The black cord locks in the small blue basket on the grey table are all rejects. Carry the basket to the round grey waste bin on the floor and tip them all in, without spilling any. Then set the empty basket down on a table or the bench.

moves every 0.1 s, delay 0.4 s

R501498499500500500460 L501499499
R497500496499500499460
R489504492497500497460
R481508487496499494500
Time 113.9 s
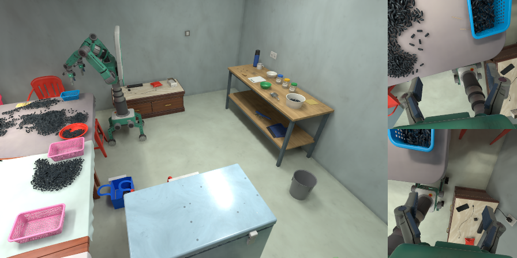C537 R129790945500600500474500597116e166693999 L139783856500600500474500597116e209684839

R474511483494499492460
R468514479493499491460
R463517475491500489479e461540488
R461519473491499488500e460546484
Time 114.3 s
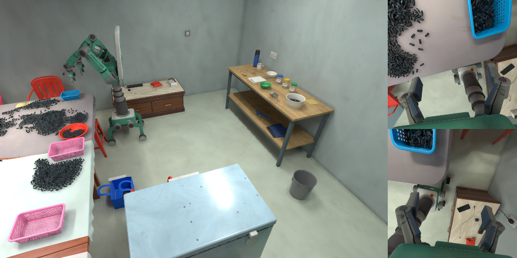C537 R126792943503600498474503596105e163695999 L139783856500600500474500597116e209684839

R459521473490499488500e461550479
R460522472490499488500e465551473
R461523471490499489500e469554467
R463524471490499489500
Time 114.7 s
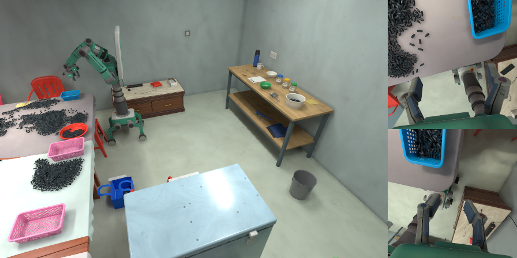C537 R112798934519597487474517595052e150707999 L139783856500600500474500597116e209684839

R465526471491500489500
R472527474492500491500
R480526477494500493500
R489523483495500495500 L502498500
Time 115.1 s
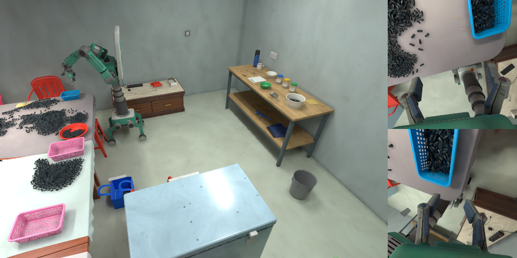C537 R095808922536590475477534591052e135728992 L139783856500600500474500597116e210684839

R498519488
R502512494499500500500
R502504497
hold
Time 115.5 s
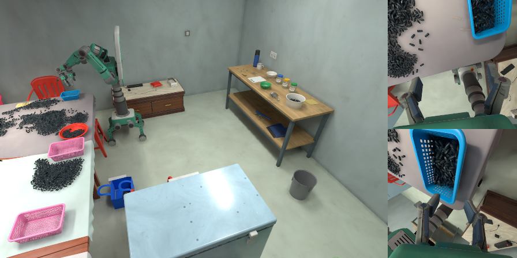C537 R083820912548581467483546587052e129751974 L139783856500600500474500597116e210684839

hold
hold
hold
hold
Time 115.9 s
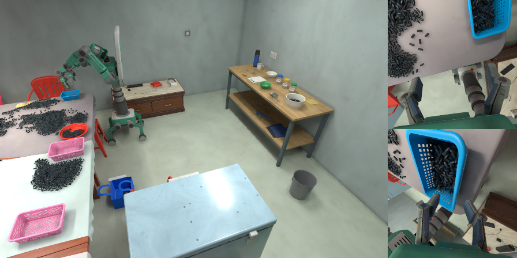C537 R083825910549580465483548586052e129759968 L139783856500600500474500597116e210684839

R504497500
R504496500
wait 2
R503500500
R505504498
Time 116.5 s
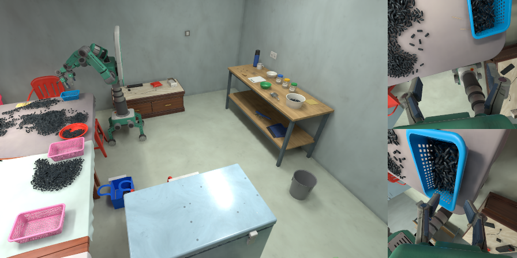C537 R083825910549580465483548586052e129759968 L139783856500600500474500597116e210684839

R508510496
R510517494
R511521493
R511522492
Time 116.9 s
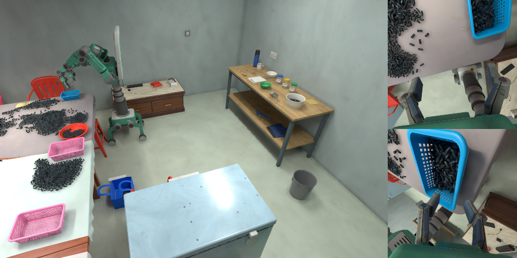C537 R083824910549580465483548586052e129758969 L139783856500600500474500597116e210684839

R510520493
R509516494
R506511496
R504505498
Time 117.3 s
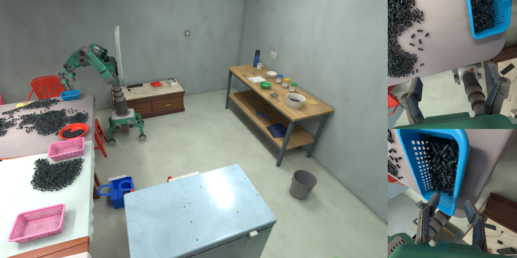C537 R086831908549580465483548586052e129760969 L139783856500600500474500597116e210684839

hold
hold
hold
R502498500500500500460
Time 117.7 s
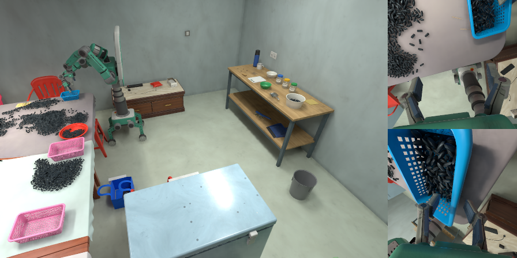C537 R089839905549580465483548586052e129764968 L139783856500600500474500597116e210684839

R502498500500500500460
R502498500500500500460
hold
hold
R501498500500500500460
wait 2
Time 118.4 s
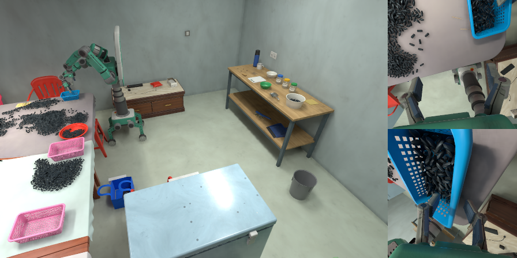C537 R090840905549580465483548586049e129764968 L139783856500600500474500597116e210684839

R502493500
R502485501
R503476503
R504469507e500483515
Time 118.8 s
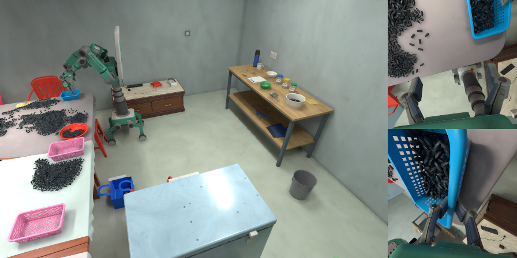C537 R089840905550580466483548586004e129764968 L139783856500600500474500597116e210684839

R506463514499501500500
R508459523
R511458531499501499500
R513462538500501499500
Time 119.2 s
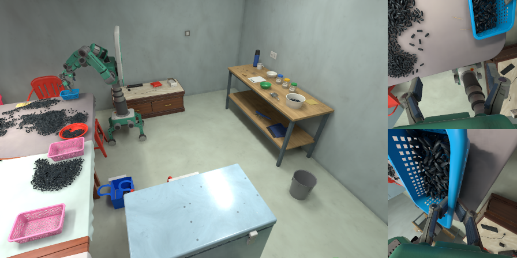C537 R090834906549580466483547586004e129760970 L139783856500600500474500597116e210684839

R514467543500502499500
R515471546e512480547
R516475547499502500500
R516478548
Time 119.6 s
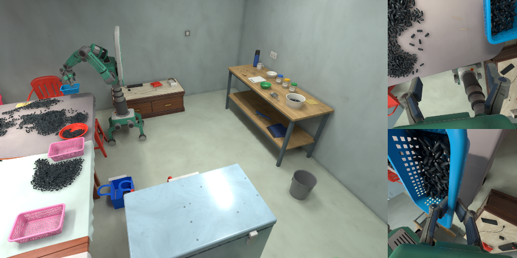C537 R093818916549580465484548586004e129747983 L139783856500600500474500597116e210684839

R516480549500502499500
R516482550500502499500
R517484550e523497543
R517486551499502500500
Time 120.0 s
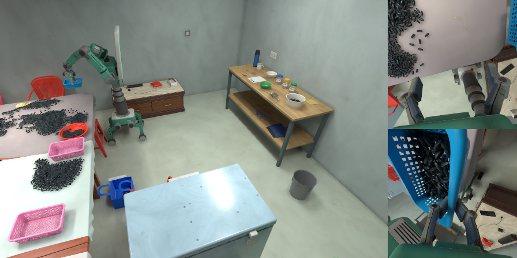C537 R099808935547580463487548587004e135736999 L139783856500600500474500597116e210683839

R517487551500502499500
R517488551500502499500
R517489550500502499500
R516490550e529511535
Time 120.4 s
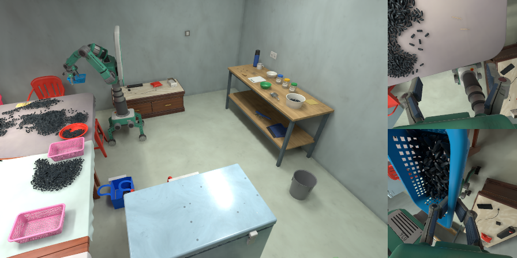C537 R105801956546580462489548587004e144731999 L139783856500600500474500597116e210684839

R515491546500501500500
R514493540500501500500
R511494532
R509495526500501499500
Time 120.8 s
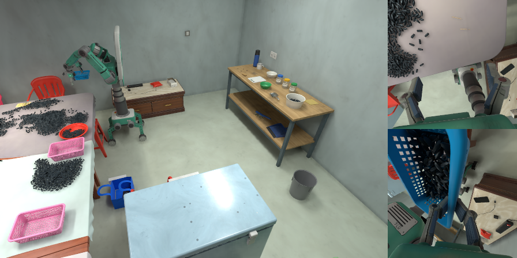C537 R111798978545580460492548588004e156732999 L139783856500600500474500597116e210684839

R506496517
hold
R502498501
hold
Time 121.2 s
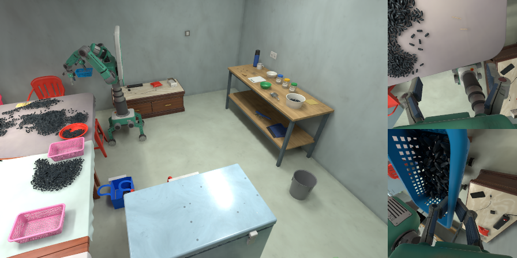C537 R115796993545580460493548588004e166736999 L139783856500600500474500597116e210684839

R501498500499501500500
R501497500
hold
B499501502
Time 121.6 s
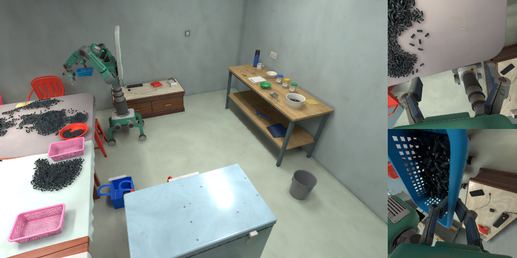C537 R116795997545580460494547588004e169738999 L139783856500600500474500597116e210684839

B497505506
B494511512
B491517520
B488523527
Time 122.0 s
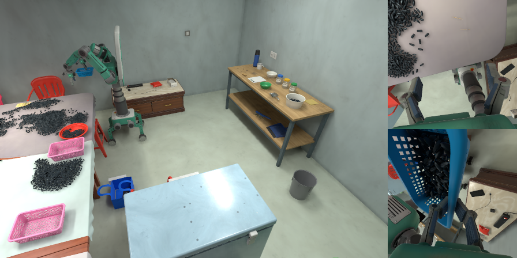C537 R116795997545580459495548588004e169738999 L139783856500600500474500597116e210684839

B484529533
B481534540
B478538546
B475542551
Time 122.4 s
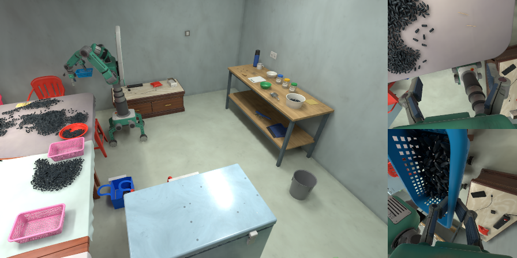C537 R116796988546580461491548587004e167738999 L145783848500600500470501595116e215684834

R502498500499500500500 B472546557
B469550562
B467554566
B465557570
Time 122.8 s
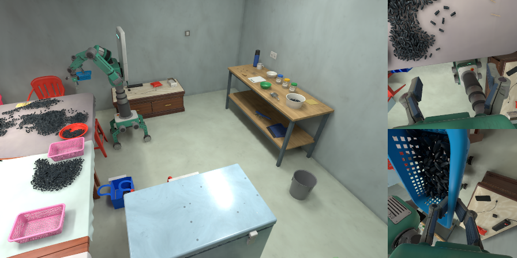C537 R121795959551580467480548586004e164738999 L166783824500600500458500591116e236683820

B464560573
B462562575
B461563578
B460564579
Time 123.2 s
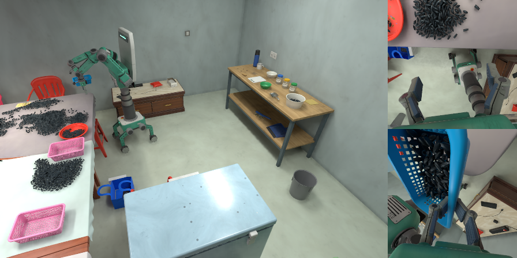C537 R133795920556580477465548580004e163738996 L202783795500600500442500582116e270684805

B460564579
R501498501499500500500 B459565580
B459564580
B460563578
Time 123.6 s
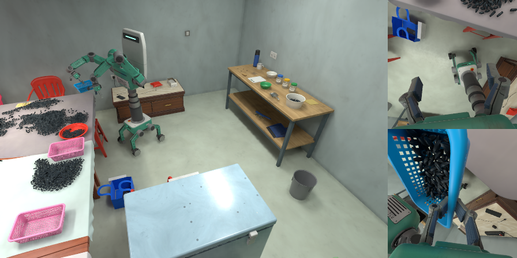C537 R157795875560580490448548571004e169738957 L252783769500600500426500567116e315684793

B462562576
R500498502 B464560573
B465558571
B466554567
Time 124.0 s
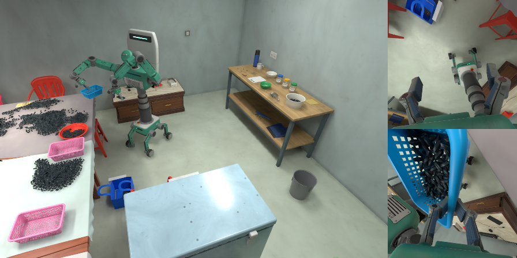C537 R192795836560580504433548557004e185738918 L309783755500600500412500548116e365684793

B468551562
B471547558
B474544553
B478539547
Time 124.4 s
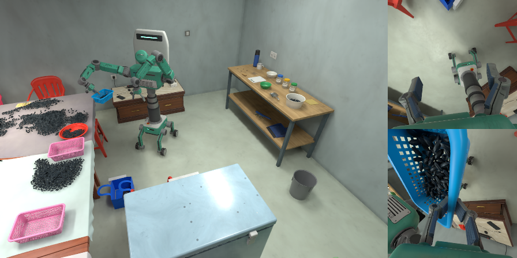C537 R231795808558580517422548541004e208738886 L363783753500600500404500529116e410684802

B481534541
B483529535
B486524529
B490518522
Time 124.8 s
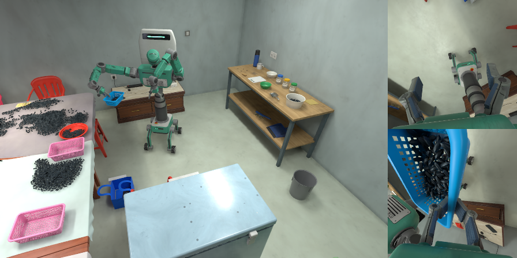C537 R265795793554580526417548528004e231738865 L404783760500600500401500513116e443684817

B494512515
B497506507
B501503504
B506504508
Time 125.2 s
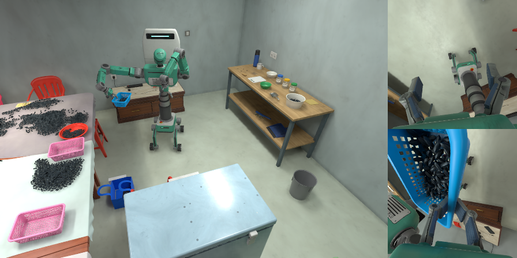C537 R287795786552580531414548520004e246738854 L428783767500600500400500503116e463684829

B513509516
B520515525
B526521534
B531526542
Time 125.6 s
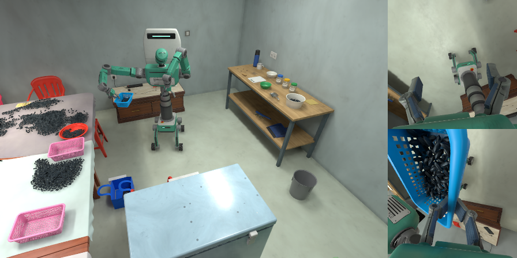C537 R291795784551580532414548518004e251738851 L433783769500600500400500500116e468684832

B537530549
B542534555
B546537562
B549540567
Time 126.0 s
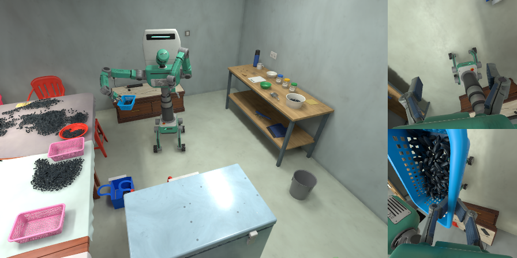C537 R306796766549580536413548511004e259738832 L448783762501600500400501492116e478684829

B552543571
B554545574
L502499502 B555547576
B556548577
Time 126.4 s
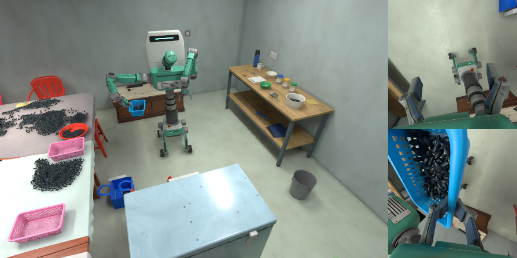C537 R343796734542580544412548496004e283738793 L484783753500600500403500476116e500684824

B557548578
B556547577
B555547575
B553545572
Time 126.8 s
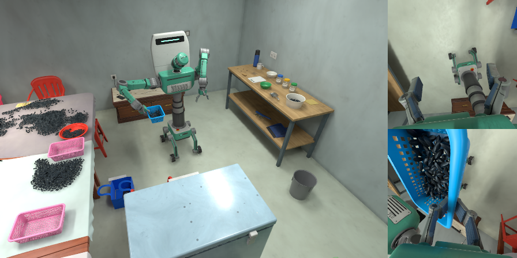C537 R396796702531580552415548477004e324738748 L530783751500600500410500456116e530684824

B550542569
B546538564
B542535558
B538531552
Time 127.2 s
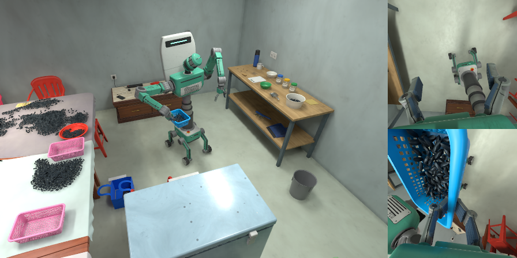C537 R457796681519580557422548459004e377738710 L577783759500600500422500437116e561683830

B533526544
B528521537
B522517529
B515512520
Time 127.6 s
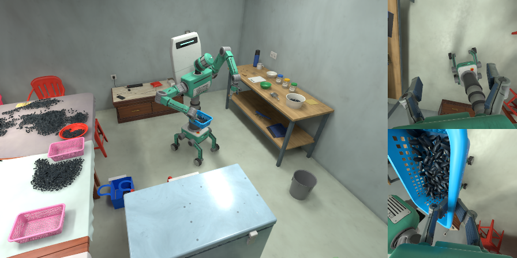C537 R509795676508580560431548446004e427738689 L613783774500600500435500424116e584684841

B508506511
B504501505
B504498504
B508494506
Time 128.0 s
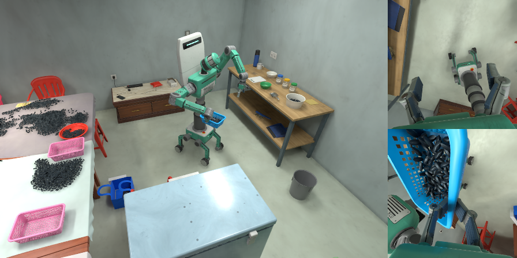C537 R538795676502580560437548439004e458738680 L631783784500600500443500418116e597684848

B514491510
B520488515
B526485519
B531482522
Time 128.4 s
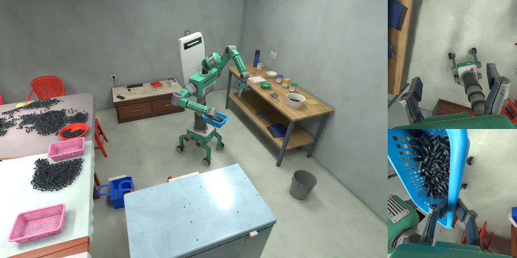C537 R542795676501580560438548438004e465738678 L634783785500600500445500417116e600684850

B536479526
B540476530
B544474533
B548472536
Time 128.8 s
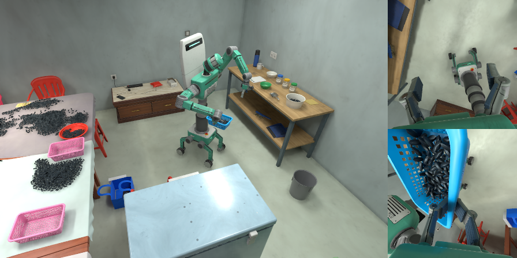C537 R554795667499580560441548435004e475738668 L640783781500600500449500414116e603684844

B553471539
B556469541
B559467544
B561466546
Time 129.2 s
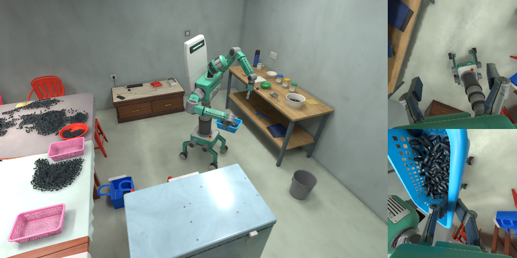C537 R577795652493580560447548430004e497738648 L653783774500600500456500410116e610684834

B563465547
B565464548
B566463549
B567462550
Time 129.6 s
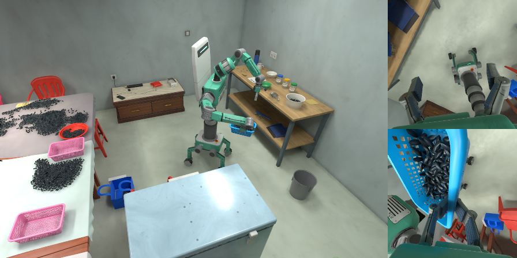C537 R611795637486580559456548424004e531738623 L671783766500600500468500405116e621684822

B567462550
B567463549
B567463549
B565464548
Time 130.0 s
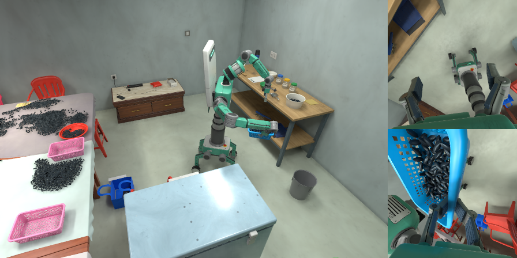C537 R652795624478580556467548419004e574738599 L693783760500600500481500402116e635684808

B563465547
B562466546
B559467544
B556468542
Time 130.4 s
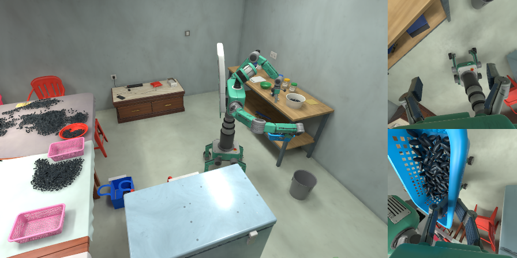C537 R695796616470580552479548415004e622738580 L716783757500600500496500400116e652684797

B553470540
B550471537
B545474534
B541476531
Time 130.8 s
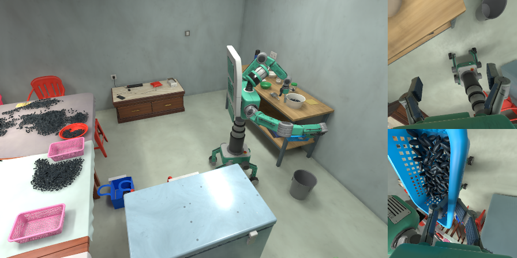C537 R735796615463580548490548413004e668738570 L737783758500600500509500400116e669684788

B536479527
B532482523
B526485520
B521487516
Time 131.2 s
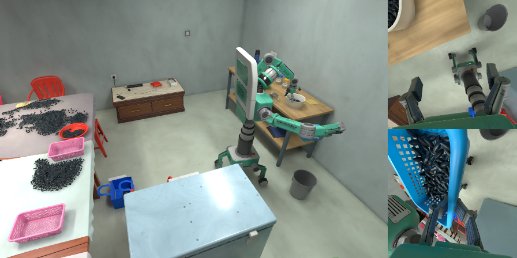C537 R767796618458580544500548412004e706738565 L754783760500600500519500402116e683684783

B516490512
B511493508
B505497504
hold
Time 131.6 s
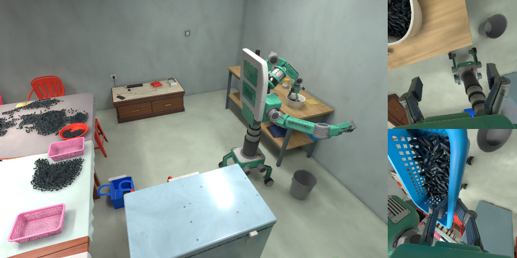C537 R787796622455580541505548412004e731738565 L765783763500600500526500403116e693684781

hold
hold
hold
hold
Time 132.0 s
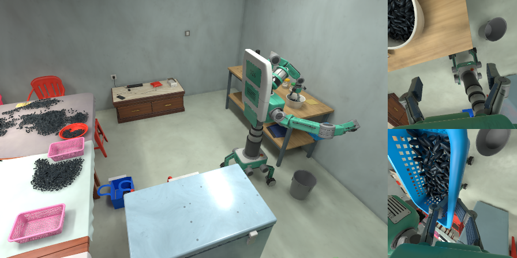C537 R793796623455580540507548413004e741738565 L768783763500600500528500404116e697684780

hold
hold
hold
R499509500501500500500
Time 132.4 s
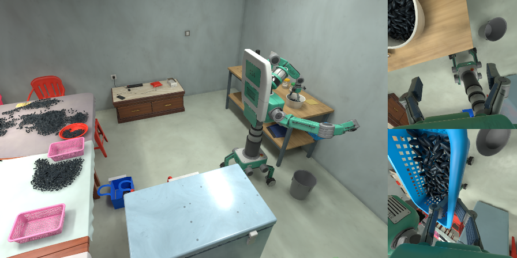C537 R792795623455580540507548412004e741738565 L768783764500600500528500404116e697684780

R499521500502500500500
R499531499502501499500
R500536498501502498500
R501543496500502497500
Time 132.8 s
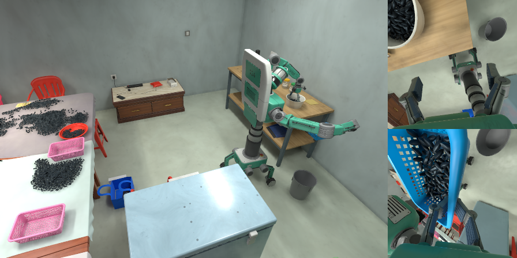C537 R792797623455580540507548413004e741738565 L768783763500600500528500404116e697684779

R502550495500502496500
R503553494500503495500e508517502
R504553493499504495500e509518503
R505553491498504493500e510517504
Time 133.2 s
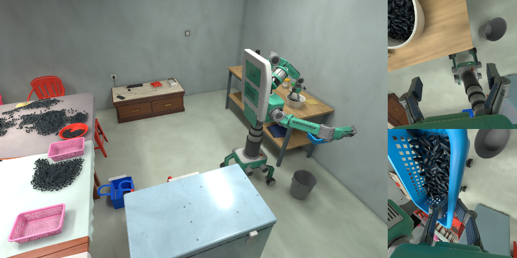C537 R793810622457580542506549413004e742741565 L768783763500600500528500404116e697684779

R506553490498505492500e507515503
R507552488496506490500e507516503
R508552487495507489500e508517504
R509552488494507488500e508516505
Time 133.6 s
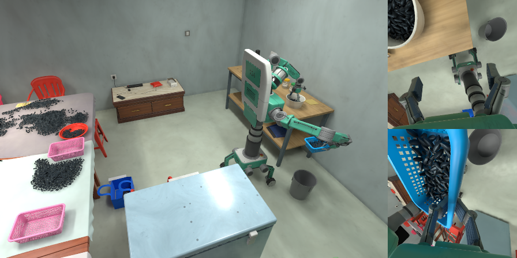C537 R795834619464583542505547412004e745748566 L768783763500600500528500404116e696684779

R509551489494508488500
R511551490493509488500
R513551491492509487500
R515550494491509487500
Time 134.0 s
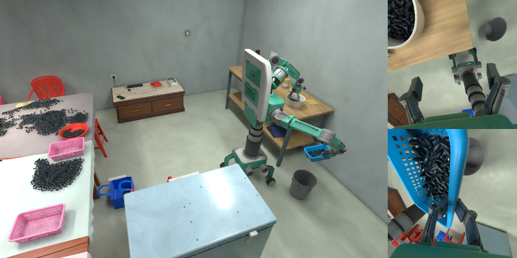C537 R798857614480590540504541409004e748754567 L768783763500600500528500404116e697684779

R515548496490509487500
R516546500489509487500
R516545504488508487500
R516541509488506487500
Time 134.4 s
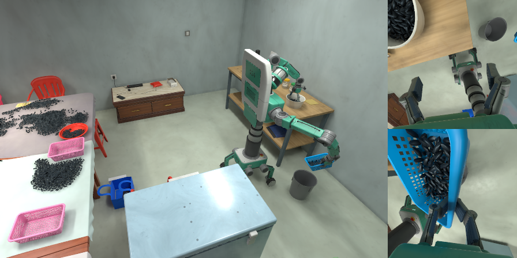C537 R805883610503596529497529404004e756762575 L768783763500600500528500404116e697684779

R516537512488505487500
R514530513487503487500
R511523514487501486500e511537590
R507515514490498486500
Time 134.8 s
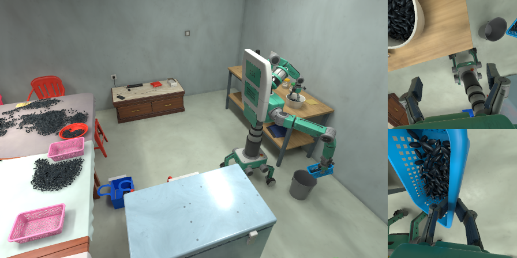C537 R811901610521597513490516402004e767768591 L768783763500600500528500404116e697684779

R503509512492497488500
R499504509494496489500
R498500508495496490500
R496498506495496491500
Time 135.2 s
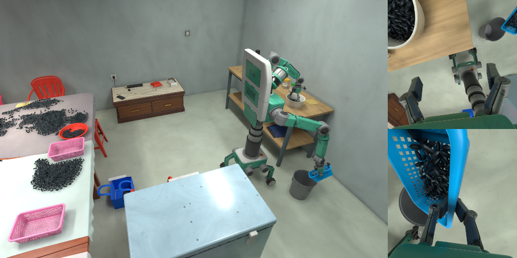C537 R816915614540592496487501401004e778781629 L768783763500600500528500404116e697683779

R496497506496496491500
R494496505496496491500
R494494505496496491500
R494493506496495492500
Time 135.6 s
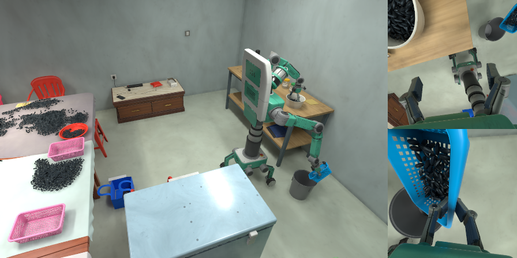C537 R816917618553584491493494400004e776790646 L768783763500600500528500404116e697683779

R494494506496495492500
R494494505496496491500e491514516
R493495506496496491500e490515515
R493495505496495491500e491514511
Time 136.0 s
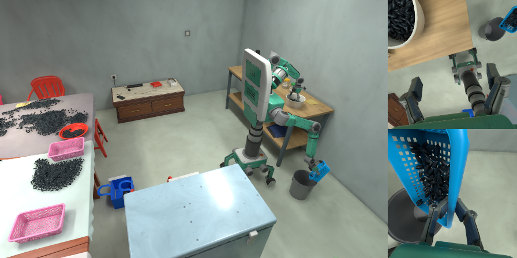C537 R814916620564577490498489401004e773794653 L768783763500600500528500404116e697683779

R493495505496495491500e491514508
R493495505496496491500e491513507
R493495505496496492500e491512506
R493496505496496492500e491513505
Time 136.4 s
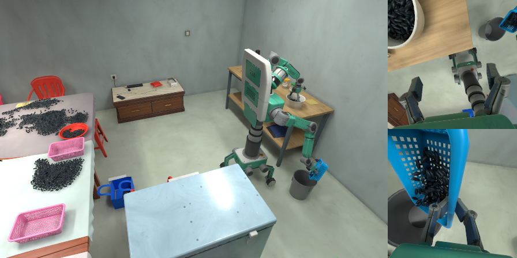C537 R811915622573568490503483402004e769799660 L768783763500600500528500404116e697684779

R492497505496496491500e491515503
R493496504496496491500
R492496505496495491500
R492496505496495491500
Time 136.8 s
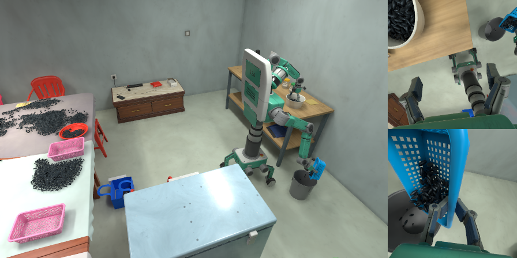C537 R808914624581558492507477403004e766804663 L768783763500600500528500404116e697683779

R491498504496496491500
R492497504496496491500
R492497504496495491500
R490497504495495490500
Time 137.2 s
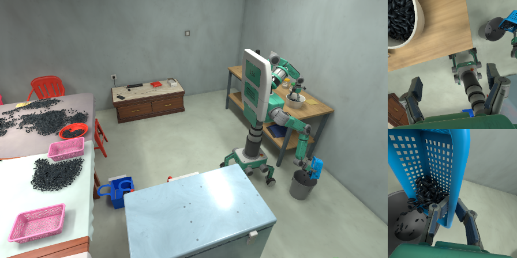C537 R806913626588547494510470405004e762810664 L768783763500600500528500404116e697684779

R489498503495495489500
R488497504496494488500
R488497503496493487500
R487497502496494487500
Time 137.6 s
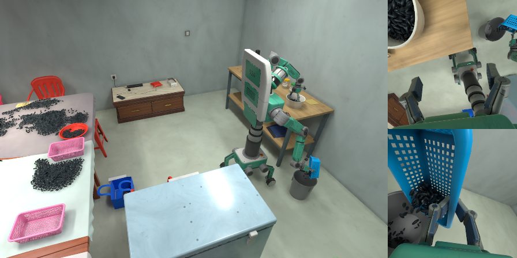C537 R802913627593535498512463408003e757816664 L768783763500600500528500404116e697684779

R487498501496494486500e476525491
R488498501496494486500e474524489
R487499501497494487500
R488499500497495488500
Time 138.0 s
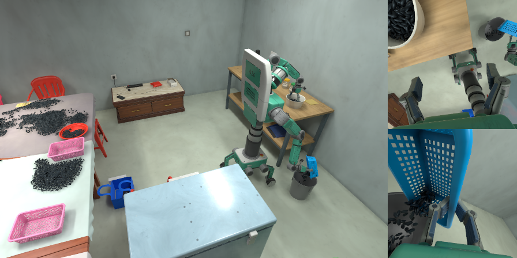C537 R797913629599516505512454412003e749827661 L768783763500600500528500404116e697684779

R489500500498496490500
R492499500498497491500
R494498500498497493500
R496498500499498496500
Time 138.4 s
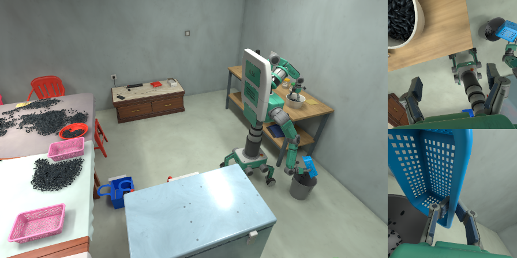C537 R793913629599500512510449415003e741834657 L768783763500600500528500404116e697684779

R498498500
hold
hold
hold
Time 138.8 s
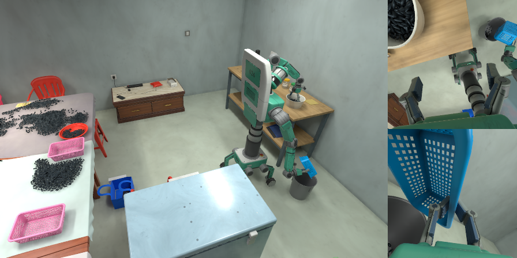C537 R790913628598489517508445417003e735840650 L768783763500600500528500404116e697684779

hold
R501498501
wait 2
R500498500
hold
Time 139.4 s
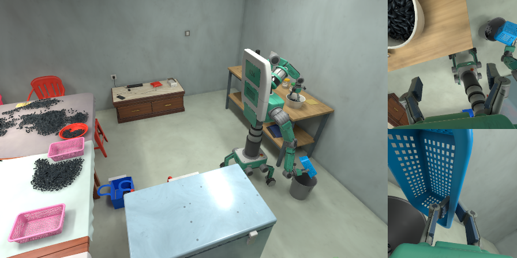C537 R790913628598489517508445417003e734840650 L768783763500600500528500404116e697684779

hold
R502498500501501503500
R505498500502503506500
R508497501502504509500
R510498500503505511500
R512497500504506513500
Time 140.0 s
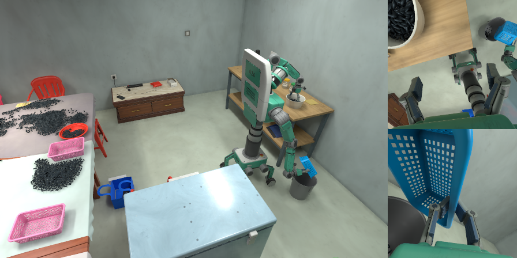C537 R790913629598489517508445417003e734840650 L768783763500600500528500404116e697684779

R513497500504507515500
R514497500504507516500
R515497499505507516500
R514498498506508516500
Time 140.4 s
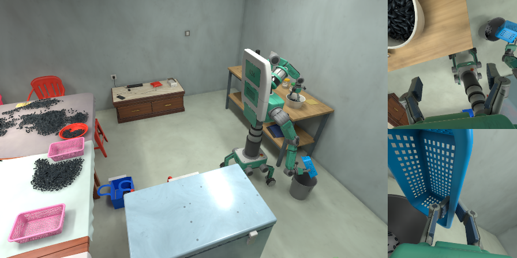C537 R793913628599500512511449415003e740835655 L768783763500600500528500404116e697684779

R514499497506508516500
R513499495506508515500
R513499493507508515500
R513499493508508515500
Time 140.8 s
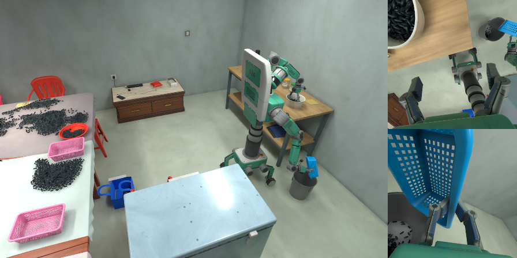C537 R800913628597525502513458410003e753821664 L768783763500600500528500404116e697684779

R513500493508508515500
R512501492508508515500
R511501491507509515500
R511502492507508515500
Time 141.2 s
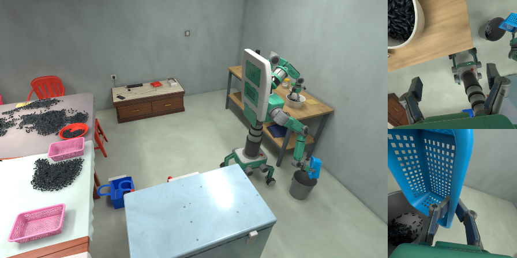C537 R805913626590544495510468406003e759813665 L768783763500600500528500404116e697684779

R510503492508508515500
R509504492508508515500
R509503492508508515500
R508500491508508516500
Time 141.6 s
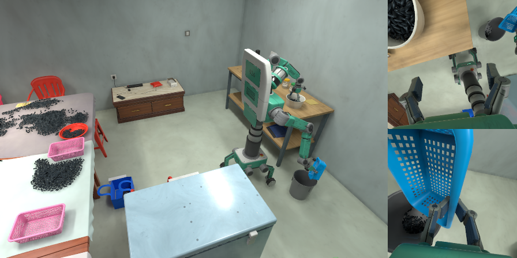C537 R810915623577563490504480402003e766803663 L768783763500600500528500404116e697684779

R506495490508507516500
R502489489509506515500
R498484488510504514500
R493477488512502514500
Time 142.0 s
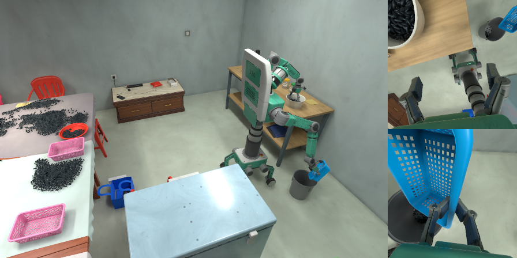C537 R815917620560579490496490401003e772795654 L768783763500600500528500404116e697684779

R489470489513499514500
R487465491513497512500
R486462493512495510500
R485458495511494510500
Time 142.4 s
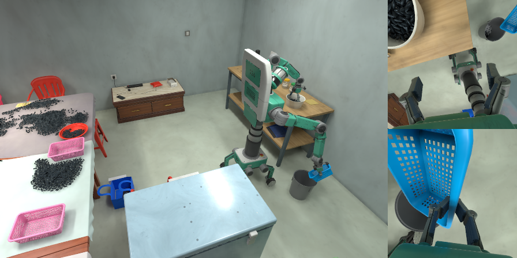C537 R816915615540591495488500401003e778783636 L768783763500600500528500404116e697684779

R484452497512492511500e452491425
R483448501513491512500e457491444
R482446506512490512500e466490461
R483445509511490512500
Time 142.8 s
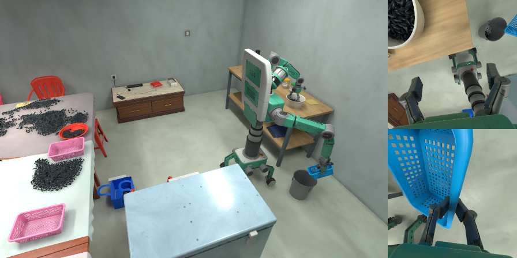C537 R811900610521597513490516402003e767767589 L768783763500600500528500404116e697684779

R484444511510491513500
R486444512509492512500
R487444513507493510500
R488444514504496506500e485487489
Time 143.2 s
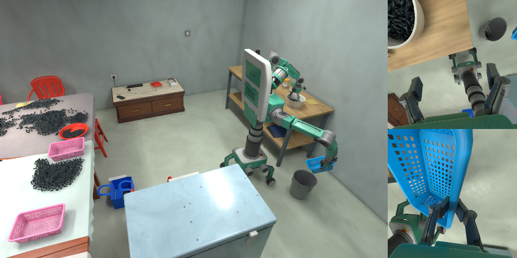C537 R805883610504596528497528404003e755763573 L767783763500600500528500404116e697684779

R488444515502499504500e481489487
R488444516502502502500
R488445516502503502500
R487446518502505503500
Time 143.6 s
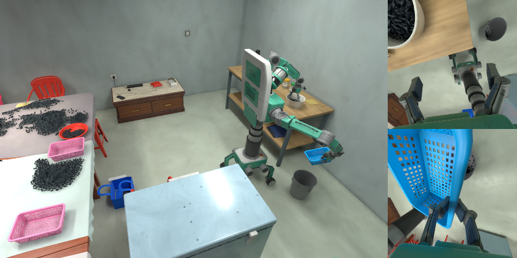C537 R800860613485591538503539408003e747756566 L768783763500600500528500404116e697684779

R487446519502506503500
R486446520502508503500
R486446521503510504500
R486447523504512505500
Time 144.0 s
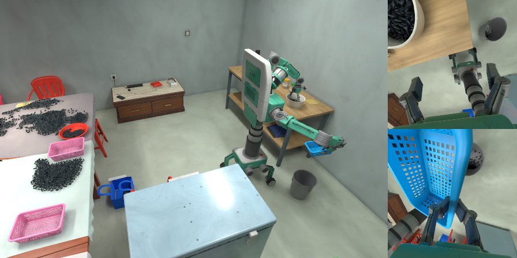C537 R795838619483590540500540409003e737753560 L767783763500600500528500404116e697684779

R486448524504513506500
R485451524504514506500e494502497
R486455524504515506500e496502498
R487462522504515506500
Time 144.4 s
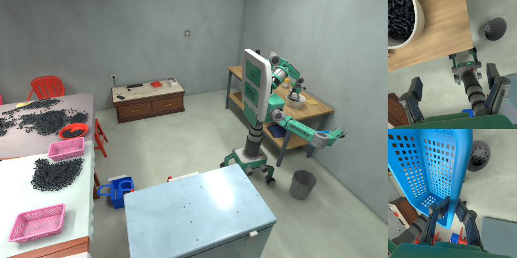C537 R790816626484589544487542410003e729753556 L768783763500600500528500404116e697684779

R490469518504513505500
R492476514503510504500
R494482511502508503500
R495489507502505502500
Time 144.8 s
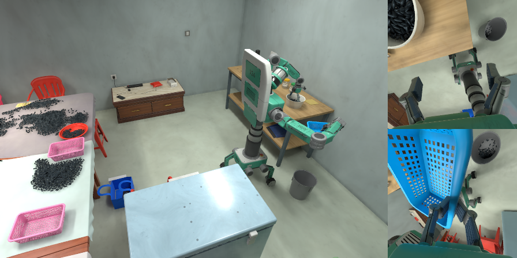C537 R785796635487585551466544417003e726754554 L767783763500600500528500404116e697684779

R497495504501502501500
hold
R499498500
hold
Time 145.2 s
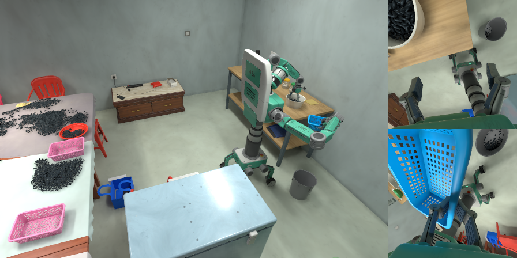C537 R782786641491583555450544425003e726753554 L768783763500600500528500404116e697684779

B500502500
B499506499
B499511498
B498517498
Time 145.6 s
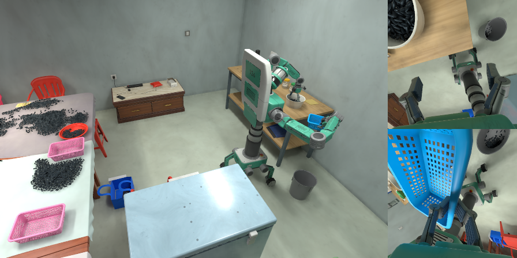C537 R781785642491582556448544427003e726753554 L768783763500600500528500404116e697684779

B497523497
B496530496
B496535495
B495540494
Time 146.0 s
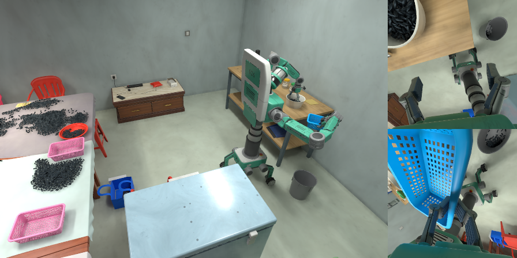C537 R780786644491582557448545427003e724753556 L767783765500600500527501404116e696684781

B494544493
B494548493
B493553492
B493558492
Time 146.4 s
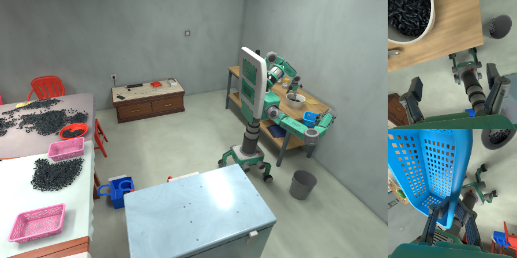C537 R774785655491582557447544428003e719752566 L762783776500600500526500403116e692684793

B492562491
B492565491
B492568490
B492571490
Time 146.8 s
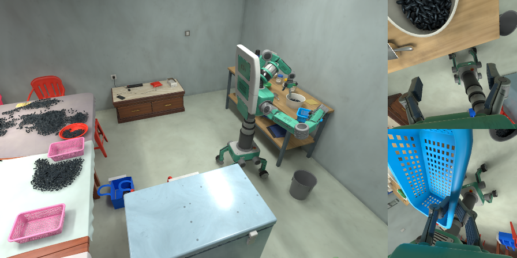C537 R765785672493582557446544429003e708752583 L756783793500600500524500403116e686684810

B491572490
B490574489
B490576489
B491576489
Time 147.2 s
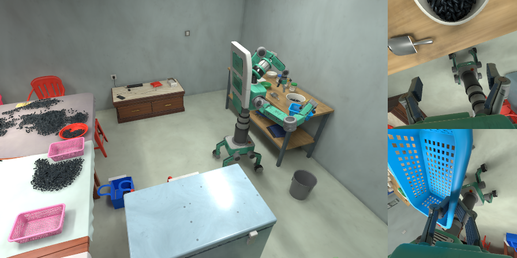C537 R753785695494582557444544430003e694752607 L747783817500600500521500402116e678684835

B491576489
B491577489
B491576489
B491575489
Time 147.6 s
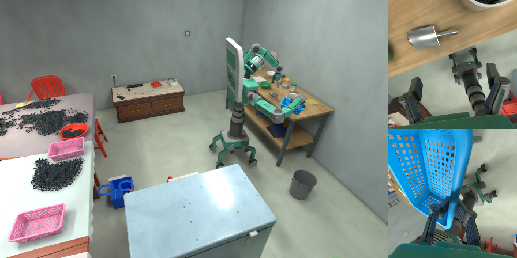C537 R740785721496582557442544432003e679753635 L738783843500600500518500402116e670684863

B491573490
B491571490
B491569490
B492567490
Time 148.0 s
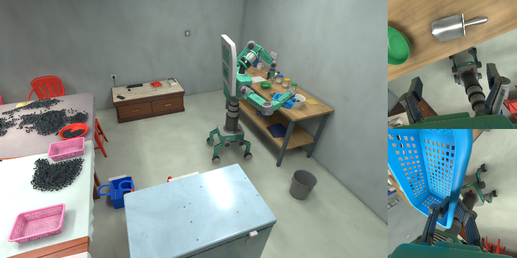C537 R728785748498582557439544434003e664753664 L730783870500600500515500401116e663684892

B493563491
B493560491
B493556492
B493551493
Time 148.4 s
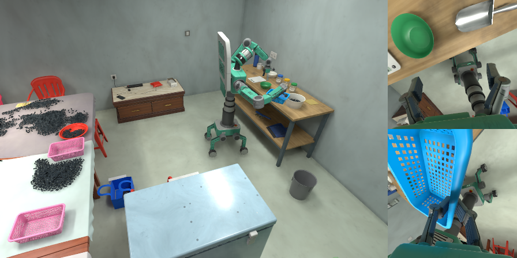C537 R718785774500582557438544436003e651753692 L724783896500600500512500401116e657684920

B494546493
B495542494
B495537495
B496532496
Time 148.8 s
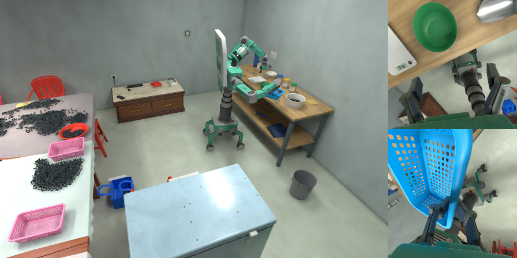C537 R710785796501582557436544437003e641753716 L719783917500600500510500400116e653684943

B497526496
B498520497
B498514498
B499508499
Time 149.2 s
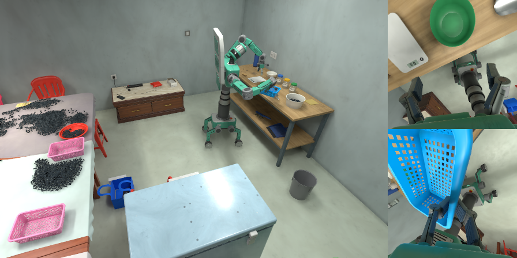C537 R705785810502582557435544438003e634753733 L716783932500600500508500400116e650684960

hold
hold
R507499506500502500500
R516498515500504500500
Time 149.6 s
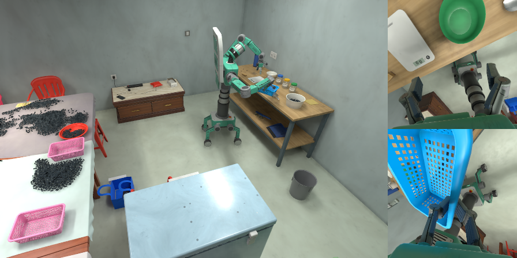C537 R703785818502582557434544439003e630753742 L715783939500600500507500400116e649684968

R524498523499505500500
R529497528499506499500
R535497532499508499500
R539497534499509499500
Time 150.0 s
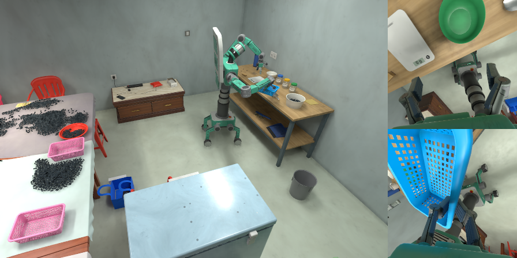C537 R705785819503582557433544440003e631752743 L714783938500600500507500400116e649684969

R542498536500509499500
R543498537500510498500e541477531
R543498537500510498500e541481534
R542498537500510499500e540483537
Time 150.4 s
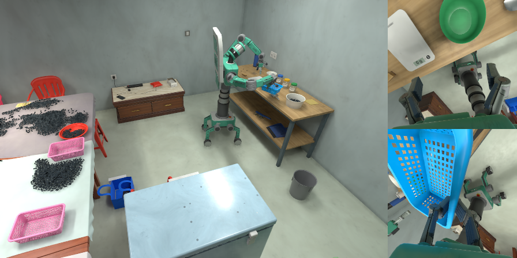C537 R718785830508583555428543446003e643737750 L714783939500600500507500400116e649684969

R542499536500510499500e538486539
R542500537499510499500e537490541
R543501537499509498500
R543502537499509498500
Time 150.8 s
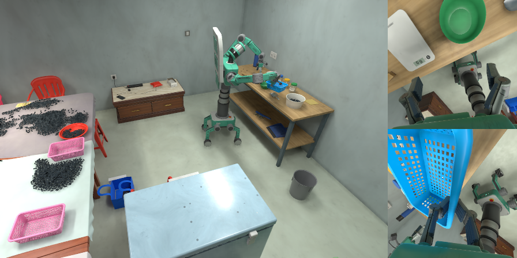C537 R736786846516584553422543455003e660725763 L715783939500600500507500400116e648684969

R542506536500510499500
R540511535500510499500
R534521530500508499500e529516540
R527530523500506499500e525522532
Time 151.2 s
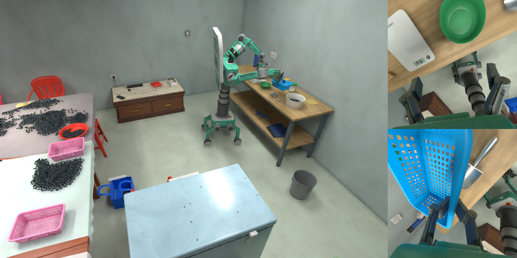C537 R754787861522584549416542465003e675720781 L715783939500600500507500400116e648683969

R517537514500504499500e520524522
R509538507500503498500e515522513
R502536502e511521506
R499531501
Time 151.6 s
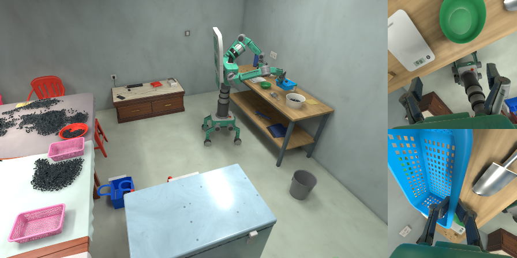C537 R770794874528585545413542475003e688722800 L715783939500600500507500400116e648683969

R499524501500500500500
R499517501
R499512500
R498508500
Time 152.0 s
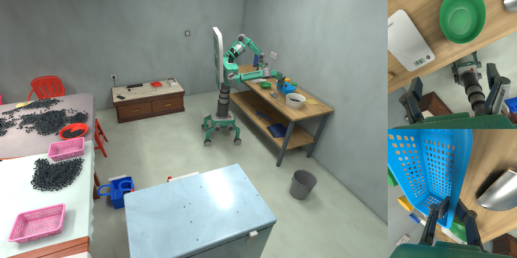C537 R773810877530584544412543478003e694730806 L715783939500600500507500400116e648683969

R499504501
hold
hold
hold
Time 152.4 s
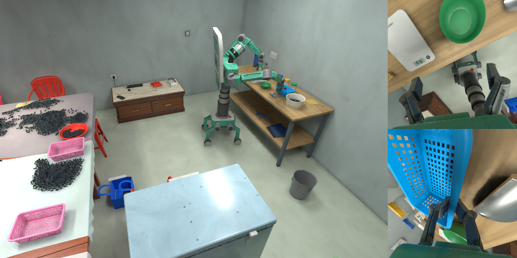C537 R774818877530584544412543478003e695734807 L715783939500600500507500400116e648684969

hold
hold
R497498501
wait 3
R499498501500500500540
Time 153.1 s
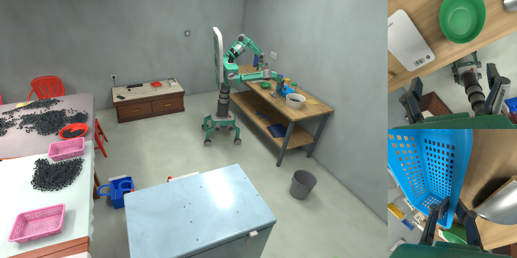C537 R773819877530584544412543478003e696735807 L715783939500600500507500400116e648684969

R499498501500500500540
R499498501500500500540
R499498501500500500540
R499498501499500500527
hold
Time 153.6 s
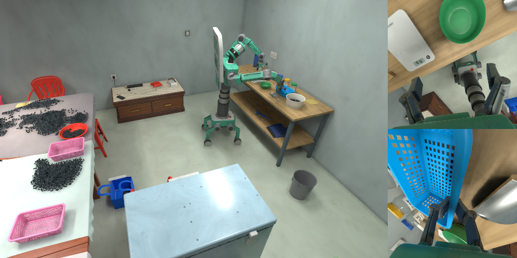C537 R773819877530584544412543478003e696735807 L715783939500600500507500400116e648684969

hold
R498498500
R498497500
R496490499
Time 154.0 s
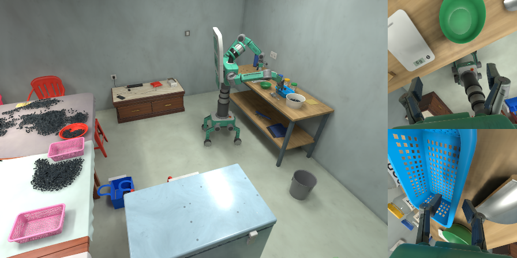C537 R773819877530585544412542478046e696735807 L715783939500600500507500400116e648684969

R493481499
R489470498
R486464497e489482489
R485457496
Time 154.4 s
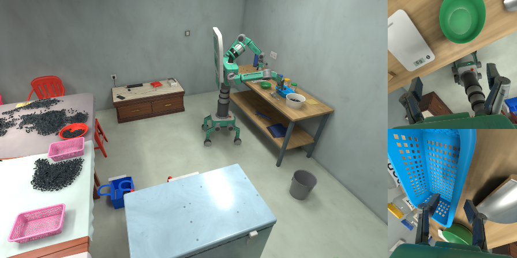C537 R773818877530585544412542478053e696735807 L715783939500600500507500400116e648684969

R484455495500500500500
R485456497
R487462497
R490471498
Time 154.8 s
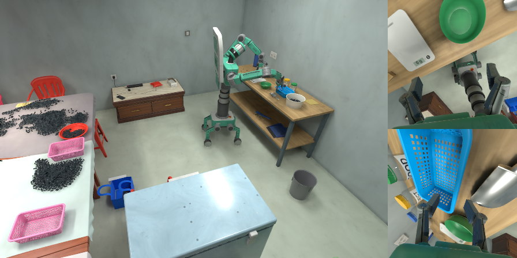C537 R769806876530585544412543478052e692727804 L715783939500600500507500400116e648684969

R492479499e494495494
R495488500
R498494500
hold
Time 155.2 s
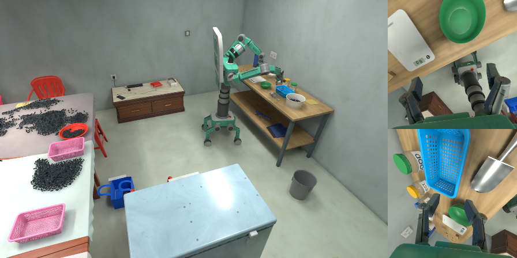C537 R763789874531585544412543478052e683715799 L714783939500600500507500400116e648684969

hold
hold
hold
hold
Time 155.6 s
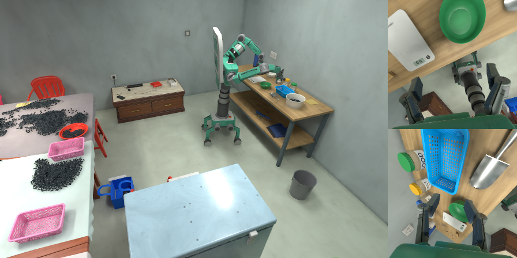C537 R762786873530585544412543478053e682714798 L715783939500600500507500400116e648684969

hold
hold
hold
hold
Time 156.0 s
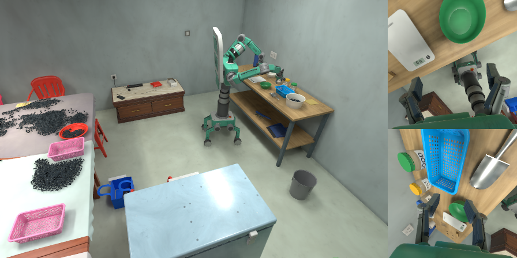C537 R762786873530585544412543478052e682715798 L715783939500600500507500400116e648684969

hold
hold
hold
hold
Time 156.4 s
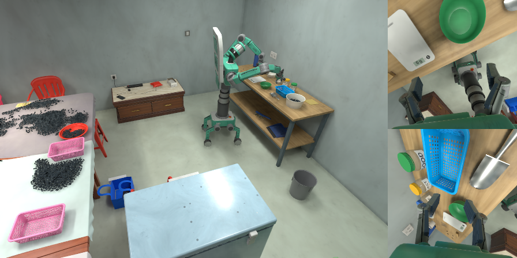C537 R762786873530585544412543478052e682715798 L715783939500600500507500400116e648684969

done
